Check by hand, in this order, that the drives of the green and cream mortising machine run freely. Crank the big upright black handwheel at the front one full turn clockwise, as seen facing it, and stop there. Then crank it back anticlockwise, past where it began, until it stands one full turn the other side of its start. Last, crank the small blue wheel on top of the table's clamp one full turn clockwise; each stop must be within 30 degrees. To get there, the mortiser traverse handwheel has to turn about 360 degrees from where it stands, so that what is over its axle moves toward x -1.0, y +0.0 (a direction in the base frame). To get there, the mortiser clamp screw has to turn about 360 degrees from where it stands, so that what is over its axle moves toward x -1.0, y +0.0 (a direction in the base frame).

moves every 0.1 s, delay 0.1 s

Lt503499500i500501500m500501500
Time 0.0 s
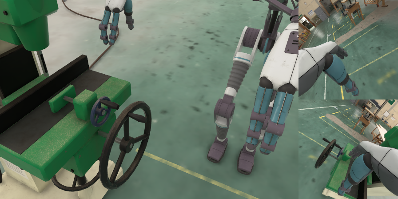C538 R472596470499600500455500411119t521486652i530630654m506630655e504476585 L553582340501600500547500588119t522514652i530370654m506370654e668579375

Lt498495500i501499499m500515501
Lt497493501i501515504
Lt498488501i502515504m500515501
Lt501487501i503515503m500515499
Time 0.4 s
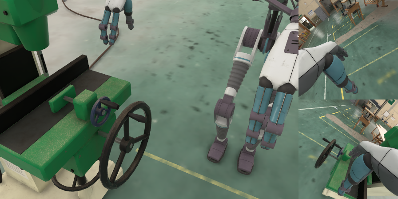C538 R472596470499600500455500411119t521486652i530630654m506630655e504476585 L553582340501600500547500588106t520508653i531378656m506383655e668579375

L500500500i504516502m500515499
R500500500 Li504516501m500513499
Li502516501m500508500
Li500515500
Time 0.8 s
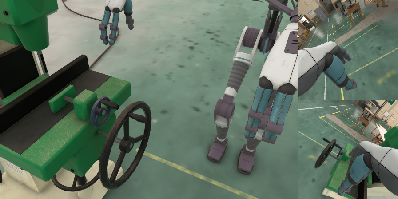C538 R472596470499600500455500411119t521486652i530630654m506630655e504476585 L553582340501600500547500588075t522496653i536400659m506401655e668579375

Li498515499
Li498515498
Li498515497
Li498515497
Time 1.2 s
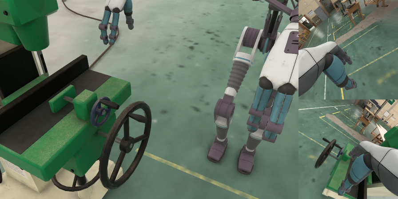C538 R472596470499600500455500411119t521486652i530630654m506630655e504475585 L553582340501600500547500588064t522496653i534419657m506404655e668579375

Li498514496
Rt500506501i500503499m500490500 Li498514495
Rt497509501i501495501m500485501 Li498514494
Rt497514502i501490503m499485501 Li498512495
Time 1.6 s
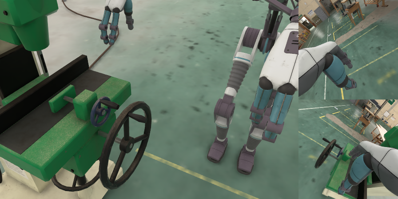C538 R472596470499600500455500411117t521490653i530631653m506624655e504475585 L553582340501600500547500588054t522496653i531438652m506404655e668579375

Rt499517501i500488503m498486500 Li499508495
Rt501518501i500489502m500485499 Li499505497
Rt502515500i500494501m501485499 Li500503497
Rt502512499i500494501m502486498 Li500503497
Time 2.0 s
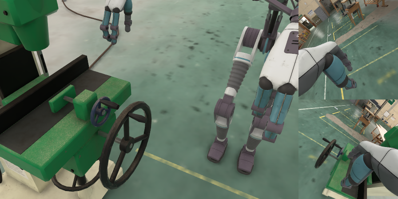C538 R472596470499600500455500411079t520510654i531616657m505604655e504475585 L553582340501600500547500588049t522496653i530449646m506404655e668579375

Ri500495500m501486497
Rm501486496 Li499502497
Ri500497500m500487496 Li499502497
Ri500495500m500487495 Li500503497
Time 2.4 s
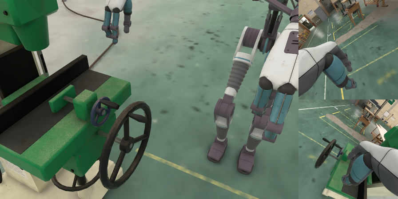C538 R472596470499600500455500411058t522520653i530610657m507586651e504475585 L553582340501600500547500588047t522496653i529452642m506404655e668579375

Rm500487494 Li500503497
Rm500488494 Li500502497
Ri500497499m500488493 Li500502497
Ri499497499m501489493 L496503504i499502497
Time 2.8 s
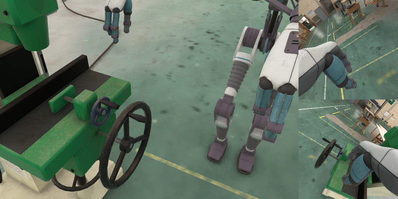C538 R472596470499600500455500411047t522520653i530605657m506570643e504475585 L553582340501600500547500588046t522496653i529455638m506404655e668579375

Ri499496499m501489492 L490507511499501501500i499502497
Ri500495499m500490492 L482512521498501502500i500502497
Ri500495499m500490491 L477515527498501503500i500501497
Ri500496499m499491491 L472518533497502504500i500501497
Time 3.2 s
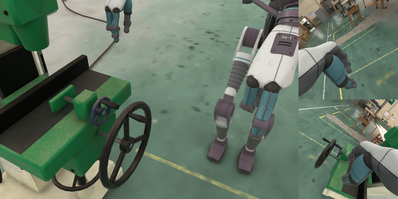C538 R472596470499600500455500411037t522520653i530599656m507556633e504475585 L548585345499600499547502588044t522496653i528458634m506404655e666581376

Rm500492490 L470520535497503504500i500501497e486516506
Rm500492490 L469521538497503505500i500502496e485517507
Rm501493490 L470520538497503506500i500502496e486517507
Rm501493490 L470522539497504507500i500501496
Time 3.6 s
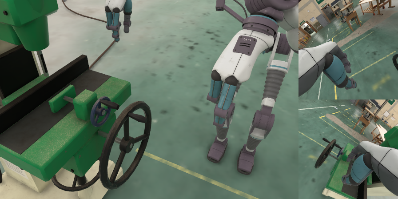C538 R472596470499600500455500411030t522520653i530596655m507545620e503475585 L536593360492600494550509586043t522496653i528460629m506404655e660587378

Rm501494490 L469522538498505507500i500501496
Rm500495490 L470522537498505508500i500501496
Rm500496490 L470523536498505509500i499501496
Rm500498492 L471525536499506509500i499501496e491525512
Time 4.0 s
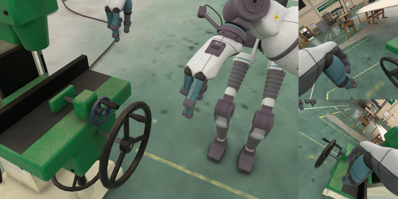C538 R472596470499600500455500411027t522520653i530596655m508538609e504475585 L525600373483598492554516583043t522496653i528461625m506404655e654596382

Rm500500494 L470525535499506510500i500501496e492525513
Rm500501495 L471526533500506511500i500501496e493527515
Rm500501496 L470529532500506511500i500501496e494531517
Rm500501496 L471532529501506511500i500500496e496531518
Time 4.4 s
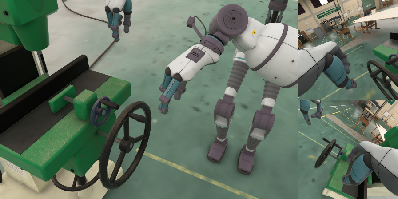C538 R472596470499600500455500411026t522520653i530596655m508537598e504475585 L511612389468594493558525578042t522496653i528463619m506404655e650607388

Rm500502496 L470534527501507512500i500500496e498532520
Rm500502496 L472534521501506510500i500500496e498529520
Rm500502496 L476534515501504508500i500500496e496525518
Rm500502496 L480530508i500500496
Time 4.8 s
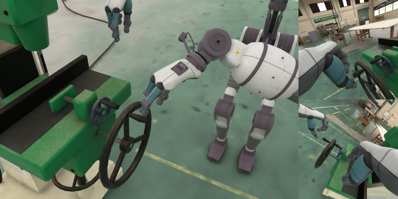C538 R472596470499600500455500411028t522520653i530596655m508539593e503475585 L498625399455589497560533573042t522496653i528463613m506404655e648619395

Rm500502497 L483528505i500500496
Rm500502497 L486523501500500501500i500500496
Rm500503497 L488522499i500500496
Rm500503497 L490517499i500499496
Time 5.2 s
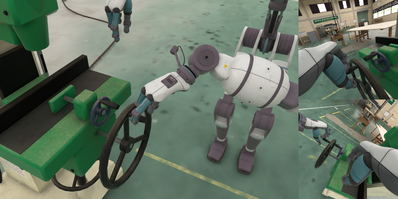C538 R472596470499600500455500411029t522520653i530596655m508542589e504475585 L492636401453588498560534573042t522496653i528463608m506404655e645625401

Rm500503497 L493514499i500499496e497503503
Rm500503497 L495511499i500499496
Rm500503497 L496509500i500499496
Rm500503497 L497506501i500499496
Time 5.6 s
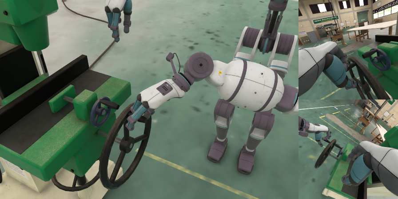C538 R472596470499600500455500411031t522520653i530596655m508546584e504476585 L489641401452588498560534573043t522496653i528462602m506404655e643627403

Rm500503497 Li500499496
Rm500503497 Li500499496
Li501499496
Li501499497
Lt500483500i500498497m500510500
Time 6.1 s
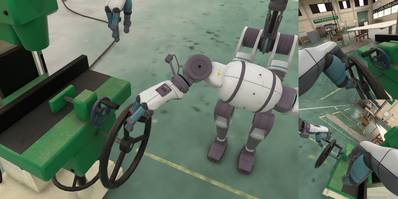C538 R472596470499600500455500411033t522520653i530596655m508550580e504475585 L488642401452588498560534573043t522496653i528460596m506404655e642628403

Lt497477501i500498497m499507502
Lt497477500i500498497m500513497
Lt499480499i500498496m500514495
Lt502480498m500514495
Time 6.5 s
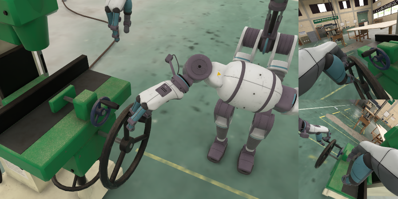C538 R472596470499600500455500411033t522520653i530596655m508550580e504476585 L488642401452588498560534573023t520478654i528458593m505411656e642628403

Lt503482498i500498497m500512496
Lt503483497i501498497m501511496
Lt503483496i501498497m501510496
Lt503482496i501498497m501510497
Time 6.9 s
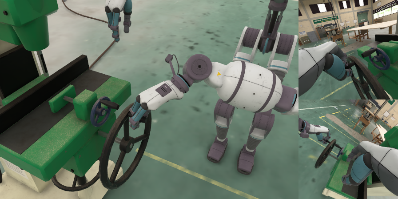C538 R472596470499600500455500411033t522520653i530596655m508550580e504476585 L488642401452588498560534573000t522454652i529455588m506430648e642628403

Lt502485496i500498497m500510497
Li500498497m500510496
Li500498497m501511493
Li500498497m501512492
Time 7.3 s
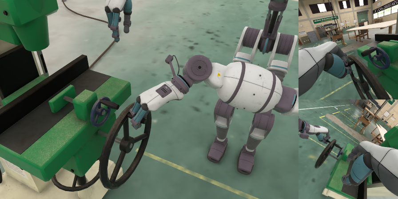C538 R472596470499600500455500411033t522520653i530596655m508550580e504476585 L488643401452588498560534573000t522448652i529452585m506437647e643628404

Li500498497
L502497508i500497498m498512492
L507500520t499489495i500498498m499512491
L513504533e508512508
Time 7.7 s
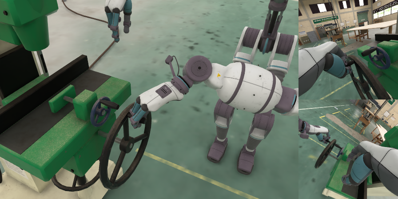C538 R472596470500600500455500411033t522520653i530596655m508550580e504475585 L488643402452588498560534573000t523447652i530449581m508439647e643628404

L519507541t501492496m500505496e511515510
L523514545m500505496e514519513
L524522547m501506495e516524518
L523532545m501509493e518527521
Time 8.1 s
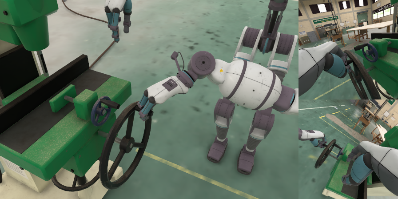C538 R472596470500600500455500411033t522520653i530596655m508550580e504475585 L494646413452588498560534572000t524441649i530448580m506441645e647634408

L521540540t499498499m503510493e519527523
L518548534t498498499m502509495e519526523
L515552529t499498499m500509496e518524524
L511558520i501501500m501506498e517522523
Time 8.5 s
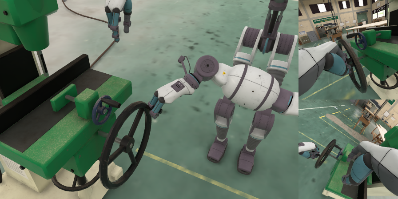C538 R472596470500600500455500411033t522520653i530596655m508550580e503475585 L503661431452588498560534572000t524439648i530448579m507445641e654644416

L506562512m500504500e514519522
L502563503t499497499i501501501m500501500e510516519
L499563495m500497501e506513517
L495561486500500500500t499497499i500501502m500495501e501509513
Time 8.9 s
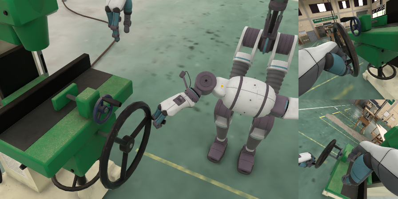C538 R472596470499600500455500411033t522520653i530596655m508550580e503476585 L505683437452588498560535572000t525440648i531448579m507447643e659652425

L491558479m500497501e495506510
L487553471t498497499i499500502e489503507
L483548464t495496498i498500502e483499504
L480541458t495496498e477495501
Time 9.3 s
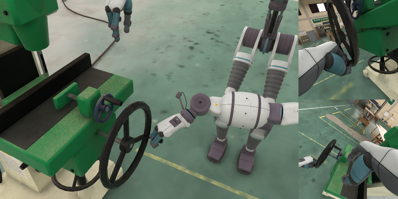C538 R472596470499600500455499411033t522520653i530596655m508550580e504476585 L502706430452588498560535572000t525440648i530448579m507445643e657655429

L478532452t495495498i499499502e473491498
L476522448t495495498e469487494
L475513445t494494498i501500502e466483490
L474503444i502500501e464478486
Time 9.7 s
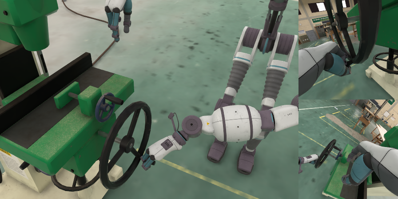C538 R472596470499600500455500411033t522520653i530596655m508550580e503475585 L493720414452588498560535572000t523441648i529447580m507445643e647652430

L474493444t497494498i502501498
L474483445t495494497
L475475448t494494497i500500498m500499500
L477467453t493494497e469459472
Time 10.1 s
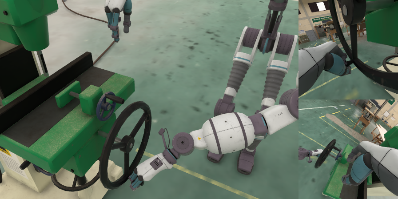C538 R472596470499600500455500411033t522520653i530596655m508550580e504475585 L482720392452588498560535572000t523441649i531448580m507445643e632644426

L479459458t492494497i499500500e474454467
L482452463t493495497e481455467
L486449470t496496498e489461471
L489446476t497496498e497468474
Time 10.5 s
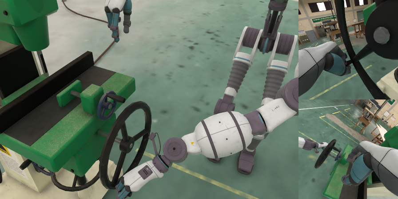C538 R472596470499600500455500411033t522520653i530596655m508550580e503475585 L473706375451587498560535572000t523439648i530447580m507444643e621628415

L492442483e504471474
L497441493t497497499e510473473
L501439500e514472472
L505441508
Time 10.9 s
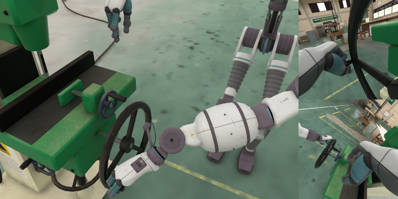C538 R472596470500600500455500411033t522520653i530596655m508550580e504475585 L470684368452588498560535572000t523439648i530447580m507444643e622616405

L508443514t496496498
L512446522t495495498e521481479
L515450528t494495498e521482480
L519455534e521487483
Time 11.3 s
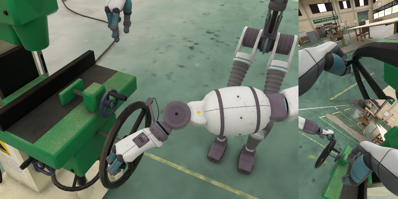C538 R472596470500600500455500411033t522520653i530596655m508550580e504475585 L472664372452588497560535572000t523440649i530447580m507445643e629608396

L521461539t493494497e520492487
L523468543t492494496e518496491
L523476543e516500494
L521483539t493494497e513503497
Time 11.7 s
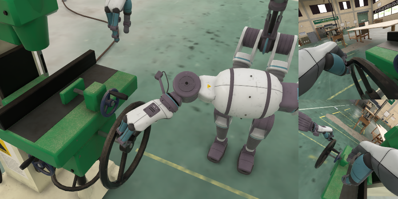C538 R472596470500600500455500411033t522520653i530596655m508550580e504475585 L479649386452588497560535572000t522441649i530447580m507445643e637606391

L517489532t495495498e509504499
L513489522m499499501e506502499
L507491511e502499499
Le500497499
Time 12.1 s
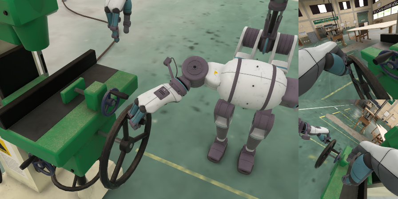C538 R472596470500600500455500411033t522520653i530596655m508550580e504475585 L487644401452588498560535572000t522440649i530447580m507444643e642608391

Lm500501499
Lm501501499
Lt497494497m501501498
hold
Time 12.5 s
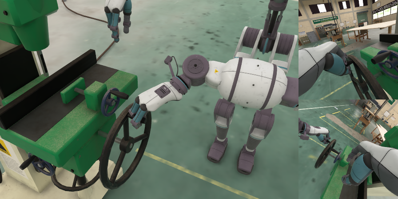C538 R471596470500600500455500411033t522520653i530596655m508550580e503475585 L488644402452588498560534572000t522441650i530447580m506443644e642608391

Lt496494497
Lt495494497m500502497
Lt494494497
Lm500503497
Lt493493497
Lt493493496m500504496
L501493498
L495494488
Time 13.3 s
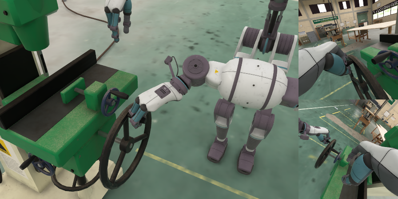C538 R471596470500600500455500411033t522520653i530596655m508550580e504475585 L487644402452588498560534572000t522441650i530447580m507444643e642608391

L488500474t498494497m500499500e492490497
L481507460e487488498
L477514451m500499501e483490501
L475526448t497493497e480497506
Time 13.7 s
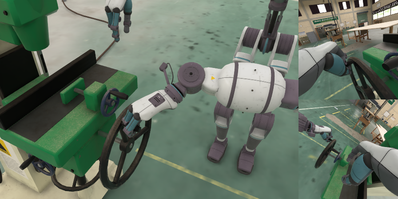C538 R472596470499600500455500411033t522520653i530596655m508550580e504475585 L482646391452587498560535572000t523442649i530448580m507444643e639606391

L476538448t496493497e477502511
L480551454t495492497e475509516
L484560461t493492496m500499500e475516521
L490568472t492491496e477523525
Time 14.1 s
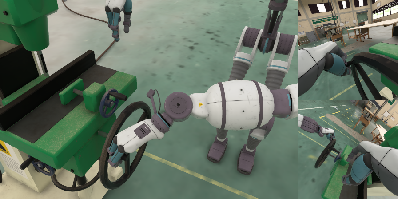C538 R472596470499600500455499411033t522520653i530596655m508550580e504475585 L472661373452587498560535572000t523442649i530448580m507445643e630606395

L496574482t490492496e479528529
L502576495i500501500
L508577507i500502500
L514574520t493495497
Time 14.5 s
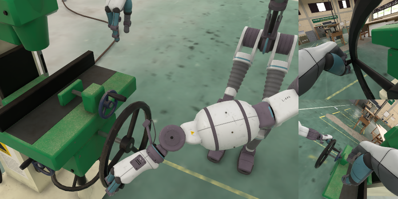C538 R472596470499600500455500411033t522520653i530596655m508550580e504475585 L469687368452587498560535572000t522439648i530447579m507443643e621616405

L519569530t497496498i501503500m500501500e507538528
L524561540t498497498e517535521
L527552548m500502500e526536519
L531541557i499501500m500506498e536540519
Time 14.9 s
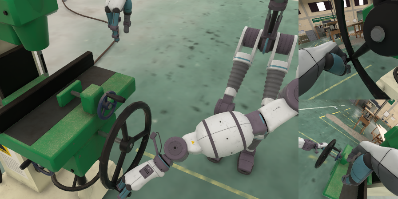C538 R472596470500600500455500411033t522520653i530596655m508550580e504475585 L476712380452588498560534572000t523438648i531448580m506440645e623630416

L534526563m501509495e542538517
L536510566i499500500m501511493e546532513
L536497567m503511491e546527509
L533484565m502511491e543520506
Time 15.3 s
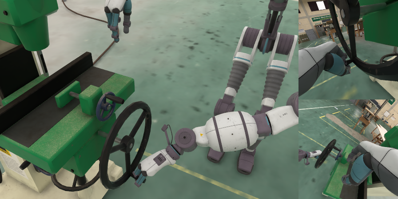C538 R471596470500600500455500411033t522520653i530596655m508550580e504475585 L487721400452588499560534572000t522439648i530448580m505441646e637643422

L531471562m500512491e538513502
L528458555t496494498e532506497
L525447548t497494498m500508493e525501493
L520440537t496492497m500506494e518496488
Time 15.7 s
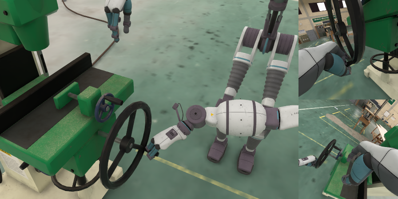C538 R472596470500600500455500411033t522520653i530596655m508550580e504475585 L499713424451587498560535572000t523443649i530448580m507445644e653650424

L516436527t494491496m500503496e510491485
L510433515t492490496m500500497e502486481
L505431505m500498500e495481478
L498431493t496492497e489476475
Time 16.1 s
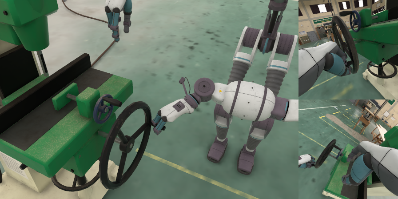C538 R472596470500600500455500411033t522520653i530596655m508550580e504475585 L505684437451587498559535572000t522442649i530448580m507444643e658648419

L493434484e485473474
L487440473t497494497e483470473
L483446464t498494497m500501500e482468473
L478453455e482466474
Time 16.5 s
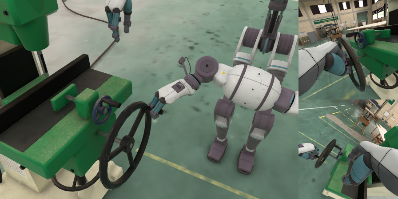C538 R472596470500600500455500411033t522520653i530596655m508550580e504475585 L503661431451587498560535572000t523441649i530448580m507443644e652638409

L475462449e482466477
L472472443m500502498e483469481
L470483440t497495498m500503498e483473485
L469495438m500503497e482477490
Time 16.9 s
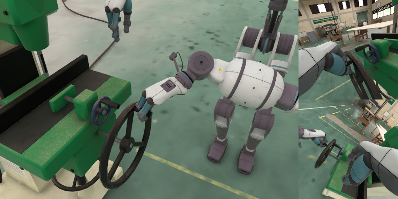C538 R472596470499600500455500411033t522520653i530596655m508550580e504475585 L491645408452588498560534572000t523441649i530448580m506443644e645625400

L470506438t496494497e481481494
L471520440t495493497m501501498e480487499
L473531444t493492496e478493504
L477543450t492491496m500499500e477499510
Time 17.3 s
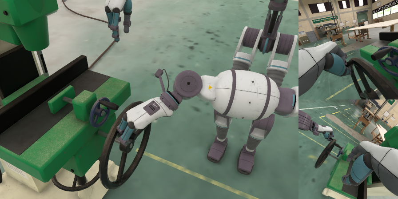C538 R472596470499600500455500411033t522520653i530596655m508550580e504475585 L478649385452588499560534572000t522443650i530448580m507444643e637617398

L481553456t491491495e476504515
L486562465t491491495e477510519
L491569475t491491496m500500501e478516523
L498574488i501500500e481522527
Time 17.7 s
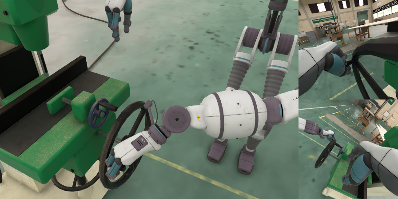C538 R472596470499600500455500411033t522520653i530596655m508550580e504475585 L470669370452588498560535572000t521441648i530448580m506443643e627618403

L503576499t492493497e485521526
L509575512t493494497e491517521
L514572523t497495497e498518517
L519565535t498496497i500502500e509528520
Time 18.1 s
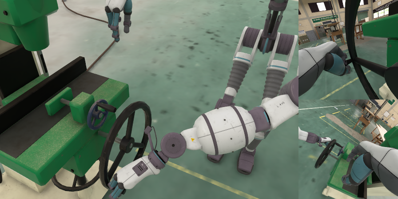C538 R472596470499600500455500411033t522520653i530596655m508550580e504475585 L471697370452587498560535572000t522440649i530447580m506442644e621624412

L524559543t498496498
L528548551i499503500m501503499
L531536558t498497499m501506497e538540521
L533520564i498502500m501510495e543535516
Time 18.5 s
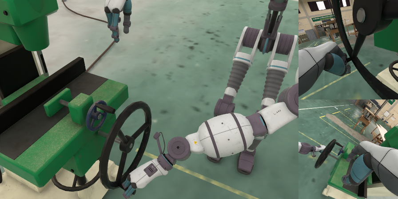C538 R471596470500600500455500411033t522520653i530596655m508550580e504475585 L480718387452588499560534573000t523439648i530448580m507440646e627636420

L534505567i499501500m500511493e546530513
L534491567i500499500m501511492e546525510
L533480564m501511492e543519506
L530466559e538512501
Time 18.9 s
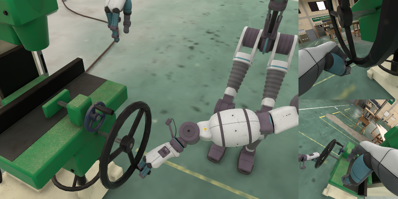C538 R472596470500600500455500411033t522520653i530596655m508550580e504475585 L491721409452588499560534573000t523441649i530448580m506443644e644648425

L527455552t496493497m500508493e531506497
L523445543t497493497m500504495e523500493
L518439534t495492497m500501497e515495489
L514430523t493491496m500499498e507490485
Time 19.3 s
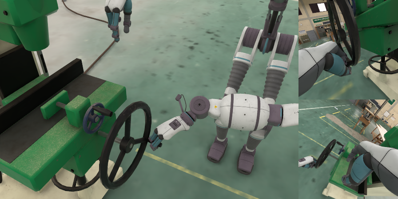C538 R472596470500600500455500411033t522520653i530596655m508550580e504475585 L503702432451587498559535572000t523444650i530447580m507446643e657652426

L507431513t491491495m500499499e499486481
L501432501t493492496m499500500e492481477
L496435490t496494497e486477475
L490435479t497494498e483473472
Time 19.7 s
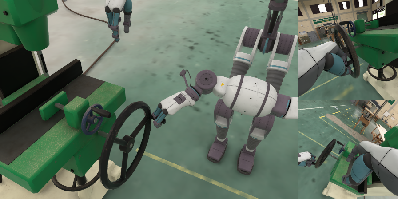C538 R472596470500600500455500411033t522520653i530596655m508550580e504475585 L505675436451587498559535572000t522441649i530447580m507443643e658648419

L485439469t498494498e481470472
L480447460e480467472
L477455453e480466474
L475466450e482470478
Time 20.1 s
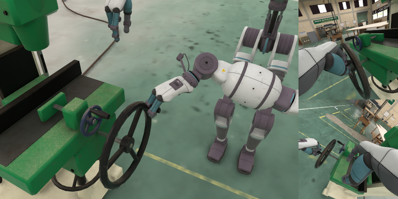C538 R472596470499600500455500411033t522520653i530596655m508550580e504475585 L500654426452587498560535572000t522440649i530447580m506443644e651636409

L475477450e484474483
L479486457e487480488
L484492467e491485492
L492496481t497495497m501501499
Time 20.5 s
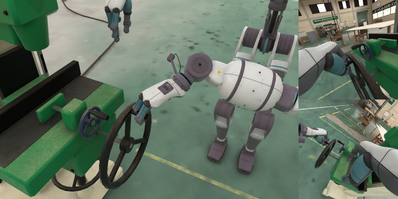C538 R472596470499600500455500411033t522520653i530596655m508550580e504475585 L489644405452588498560534572000t522441649i530447580m506443644e644626402

Lt496494497m501502498
Lt494494497
Lt493493497m500503497
Lt494494497m500501500
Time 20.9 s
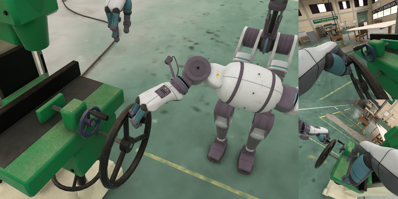C538 R472596470500600500455500411033t522520653i530596655m508550580e504475585 L488644402452588498560534572000t522441649i530447580m507443644e643624401

L501497499t498510502m501489506
L501497499t503511503m501490505
Lt503511502m501490504
Lt503511502m500490503
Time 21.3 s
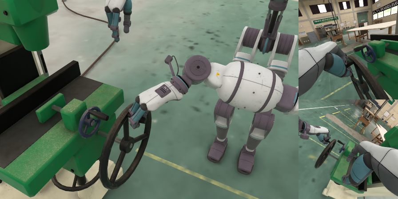C538 R472596470499600500455500411033t522520653i530596655m508550580e504475585 L488643402452587498560535572000t524450652i530447580m507435649e643624401

Lt500511501m499490503
Lt499510501m499489503
Lt497515501m499489503
Lt497518501m499489502
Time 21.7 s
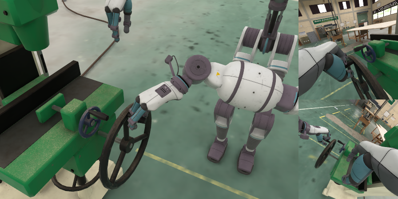C538 R472596470499600500455500411033t522520653i530596655m508550580e504475585 L488643402452588498560535572005t525461653i530447580m507424652e643624401

Lt497517500m499489502
Lm500489501
Lm500491501
Lt500501500m500494500
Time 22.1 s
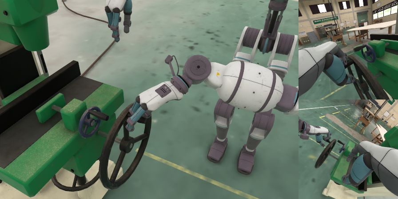C538 R472596470499600500455500411033t522520653i530596655m508550580e504475585 L488643402452588498560535572033t521481654i530447580m506408654e643624401

Lt500499500
R500500498 L501498500
R499502489499500500500 L505491500
R498505479498500501500 L511481500
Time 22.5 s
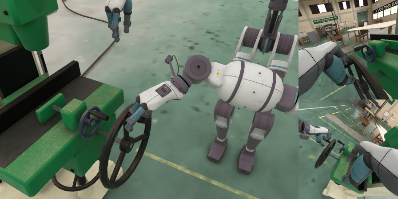C538 R472596470499600500455500411033t522520653i530596655m508550580e503475584 L488643402452588498560535572034t521480654i530447580m506404654e643624401

R497507468497500502500 L517471500
R496509461495499502500 L522464499e515486485
R496510455494499502500 L530462495e522483481
R495510453494500502500 L538465491e530483481
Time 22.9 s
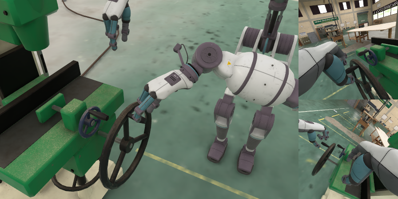C538 R470599456498600495455494411033t522520653i530596655m508550580e493485581 L496631402452588498560535572034t521480654i530447580m506404654e647621397

R496510452494500503500 L543472487e537486483
R495511452494500503500 L544476484e540487485
R495513455494500503500e477527468 L541484484e539490488
R494513457495500503500e487506458 L536488484e536491491
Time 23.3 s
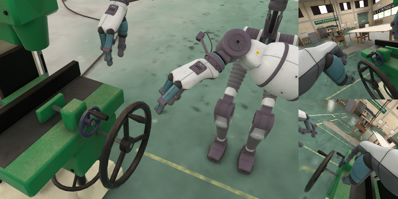C538 R468603437494599488455487412033t522520653i530596655m508550580e479502572 L513620397452587498560535572034t521480654i530447580m506404654e661615390

R495514457495500503500e491499452 L531492486e532492493
R496517456495500503500e489509454 L526495488
R496522457496500502500 L517497492
R494527458496500502500
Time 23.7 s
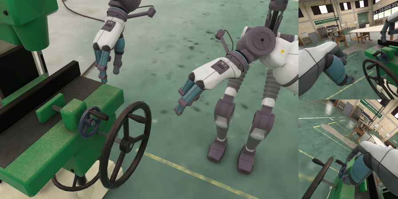C538 R466608421491598484455481413033t522520653i530596655m508550580e475503553 L524617392452587498560535572034t521480654i530447580m506404654e674612387

R493533461497501502500
R493538466498501502500
R494539474498500502500
R495539483 L501500500
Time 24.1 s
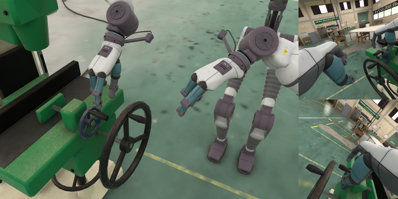C538 R463621405488598481455478414033t522520653i530596655m508550580e470513535 L525616391452588498560534572034t521480654i530447580m506404654e676612387

R496535490
R496530494
R498523495
R499517497
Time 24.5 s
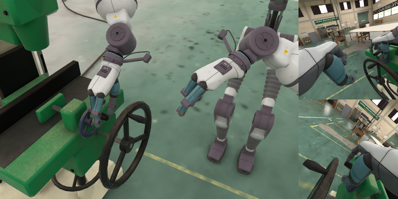C538 R461636400487597480455477414033t522520653i530596655m508550580e467524528 L525616391452588498560534572034t521480654i530447580m506404654e676612387

R500510498
hold
R500504500m500499501 L500500500
Rm500499502
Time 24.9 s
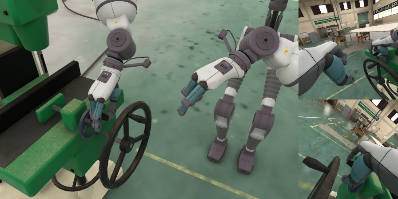C538 R461639399487597479455476414033t522520653i530596655m508550579e467527526 L525616391452588498560535572034t521480654i530447580m506404654e676612387

Rm500498502
Rm499499503
hold
Rm500501502 L499501499
Rm500502501
Rm501503500
Rm501503500
hold
Rm501500501
Rt500511500i500490500m500498502
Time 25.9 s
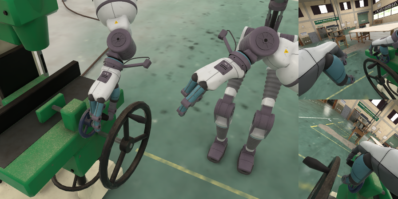C538 R461639399487597479455475414034t522520653i530596655m508552579e466528527 L525616391452588498560534572034t521480654i530447580m506404654e676612387

Rt497514501i501493501m499497502
Rt498518500i501486498m498497502
Rt500518498i501486497m498497502
Rt503520497i500486497
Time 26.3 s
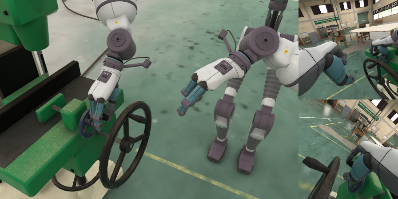C538 R461639399487597479455475414015t520533654i531587655m507549580e467528527 L525616391452588498560535572034t521480654i530447580m506404654e676612387

Rt504519496i500488497m499500500
Rt503514497i499489497m501502499
Ri499489497m502504499
Ri499489496m503504499
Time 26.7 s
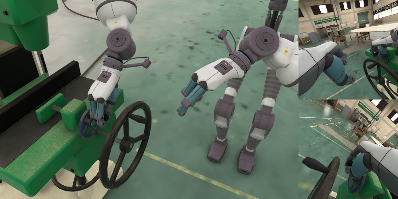C538 R460639399487597479455476414000t523555650i531570651m506549580e467528526 L525616391452588498560534572034t521480654i530447580m506404654e676612387

Rt502509497i499489496m503503500 L499500499
Rt503514495i499487494m501501501
Rt504518492m499498503
Rt506521491i500487494m497497503
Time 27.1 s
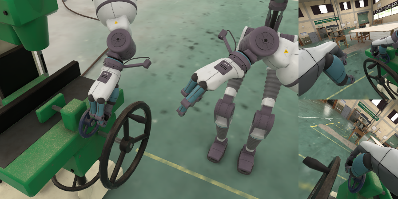C538 R461639399487597479455476414000t522554651i530568651m510553578e467528526 L525616391452588498560534572034t521480654i530447580m506404654e676612387

Rt506522490m497497502
R501504503t506522490m497497502
R503505507e500499503
R506508514
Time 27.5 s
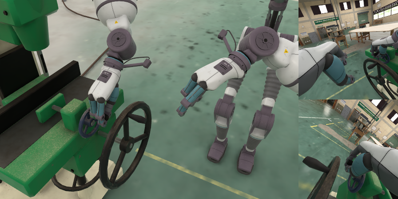C538 R461639399487597479455475414000t524556650i531569651m506549581e466528527 L525616391452588498560534572034t521480654i530447580m506404654e676612387

R510513521t500504498i498488495m503501498
R511522524m503502497
R510530522t500504499m503503499
R507534514t502507497i499489495m502503501
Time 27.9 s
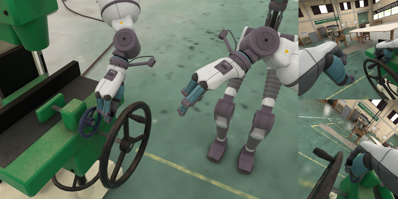C538 R464643407486597479455475414000t522554651i530567651m508551577e465530532 L525616391452588498560535572034t521480654i530447580m506404654e676612387

R504537507t504513495i499489495m501501505
R500536499t504515494m499500507 L500501499
R496534492t506520492m497500507
R492530484t507521491i500489495m497499505
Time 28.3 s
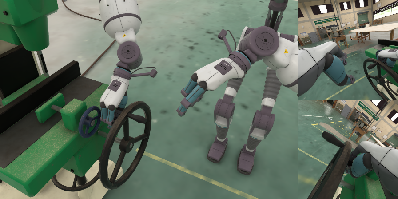C538 R466654409487597479455475414000t522553651i529567650m509552580e464539532 L525616391452588498560534572034t521480654i530447580m506404654e676612387

R489525477t505517493m497497503
R487517473t506519492m498496500
R486510471t504513494m500496498
R485501471t504512495m503498498
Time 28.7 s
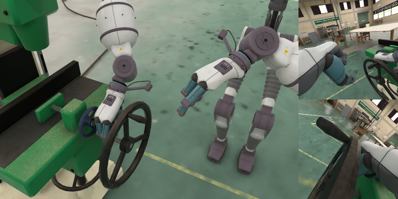C538 R461664400487597479455476414000t522555651i529568651m505548580e465544522 L525616391452588498560535572034t521480654i530447580m506404654e676612387

R486493471t505515494m503501499
R487484474t506520492m503505502e507483477 Le500499500
R489476478t506521491m502506503
R493469485t506522491m501505504
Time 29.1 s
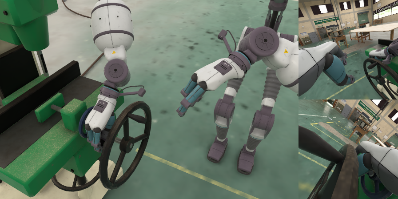C538 R456660390487597479455476414000t523553651i529566650m509550577e467542513 L525616391452588498560534572034t521480654i530447580m506404654e676612387

R496466493t506522490m499503505
R501465502
R505466509t502508497m498496499
R509471516t502509496
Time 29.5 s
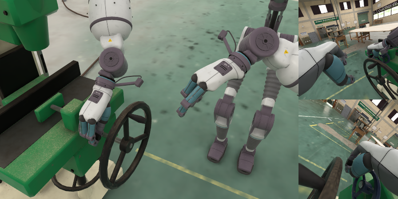C538 R454649388487597479455475414000t523555651i529568651m509554582e468533512 L525617390452588498560534572034t521480654i530447580m506404654e676612387

R511478522t502506498m498494498
R511487523t503508497m499497498
R510495521t502506498m500500499
R507500514t502506498m502503501
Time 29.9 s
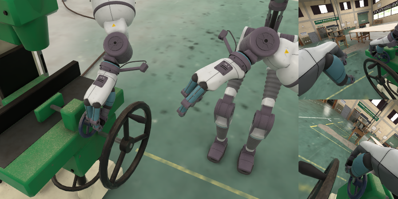C538 R459639395487597479455475414000t522554651i529568651m507548579e468526521 L525616390452588498560534572034t521480654i530447580m506404654e676612387

R503503507m502505503
R501503503t503510497m502505504
Rt505514494
Rt506518493m500500504
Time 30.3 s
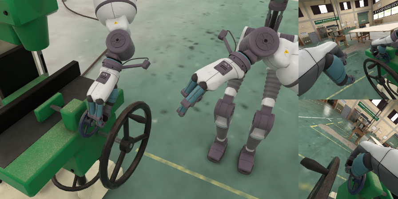C538 R460639398487597479455476414000t522554651i529568650m509553581e467525524 L525617390452588498560534572034t521480654i530447580m506404654e676612387

Rt503494500i500507500m498496502
Rt506484503i499507500m497494499
Rt509481504i498507500m497494498
Rt501482502i499507499m497495496
Rt495485500i500507499m499498495
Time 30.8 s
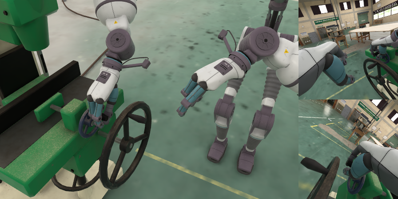C538 R460639398487597479455476414000t528542653i528575651m506548581e467525524 L525616391452588498560534572034t521480654i530447580m506404654e676612387

Rt493486500i500507500m501501496
Rt495489500i500509501m503504500
Ri500510501m503506503
Rt499497499i500510500m503505503
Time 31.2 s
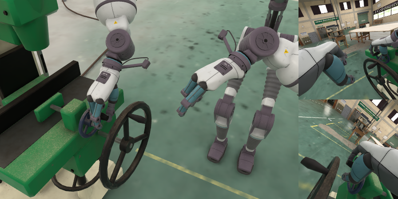C538 R460639398487597479456476414022t523524654i528584650m507548576e467525524 L525616391452588498560534572034t521480654i530447580m506404654e676612387

Rt499499499i500510500m502504504
Rm501501506
Rm498499505
Rm497497503
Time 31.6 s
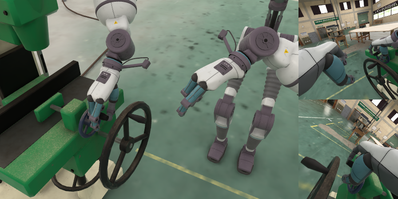C538 R460639398487597479455476414033t521521653i528596650m510554581e467526524 L525616391452588498560534572034t521480654i530447580m506404654e676612387

Rm497495499
R500499501m497494498
R502491503m498495497
R503478505m500498495e504481508
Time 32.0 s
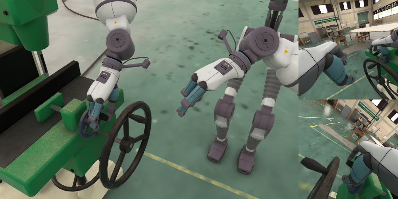C538 R460639398487597480455476414031t521521653i528597650m506548582e467525525 L525617391452588498560534572034t521480654i530447580m506404654e676612387

R504467507t500499500i501499502m502502498e507472510
R508460511i502497502m502503500e508469516
R512459514i502496502m501503502
R517460517i501499502
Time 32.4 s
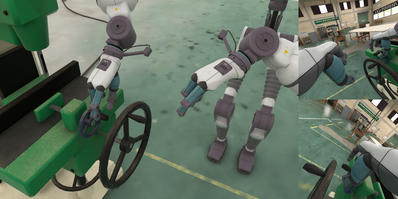C538 R462627401487597479455476414031t521521653i529596652m507548578e469516530 L525617391452588498560534572034t521480654i530447580m506404654e676612387

R521463520
R521469520i500502501
R519475517
R513485511
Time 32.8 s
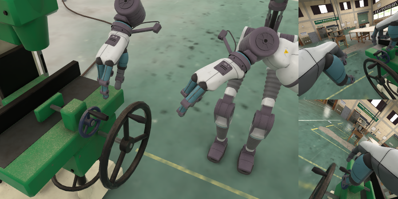C538 R470612409487597479456475414032t521520653i530596654m507550580e472507540 L525616391452588498560534572034t521480654i530447580m506404654e676612387

R506494505
hold
hold
hold
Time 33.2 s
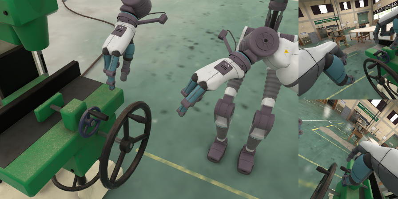C538 R473608412487597479455476414032t521520653i530596654m507550580e474504544 L525617391452588498560534572034t521480654i530447580m506404654e676612387

hold
hold
hold
hold
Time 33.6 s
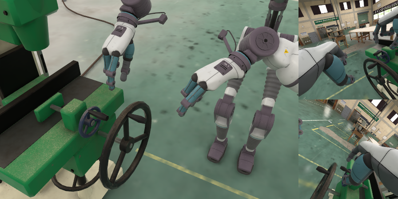C538 R473608412487597480455476414032t521520653i530596654m507550580e474504544 L525616391452588498560534572034t521480654i530447580m506404654e676612387

hold
hold
hold
hold
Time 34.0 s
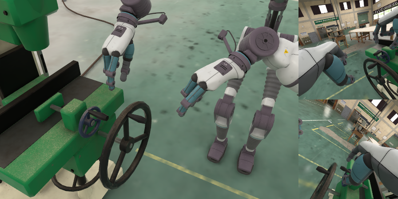C538 R473608412487597480455476414032t521520653i530596654m507550580e474504544 L525616391452588498560534572034t521480654i530447580m506404654e676612387

hold
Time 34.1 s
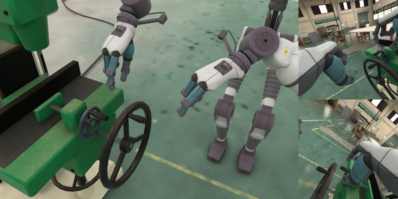C538 R473608412487597480455476414032t521520653i530596654m507550580e474504544 L525616391452588498560534572034t521480654i530447580m506404654e676612387

hold
hold
hold
hold
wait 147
done
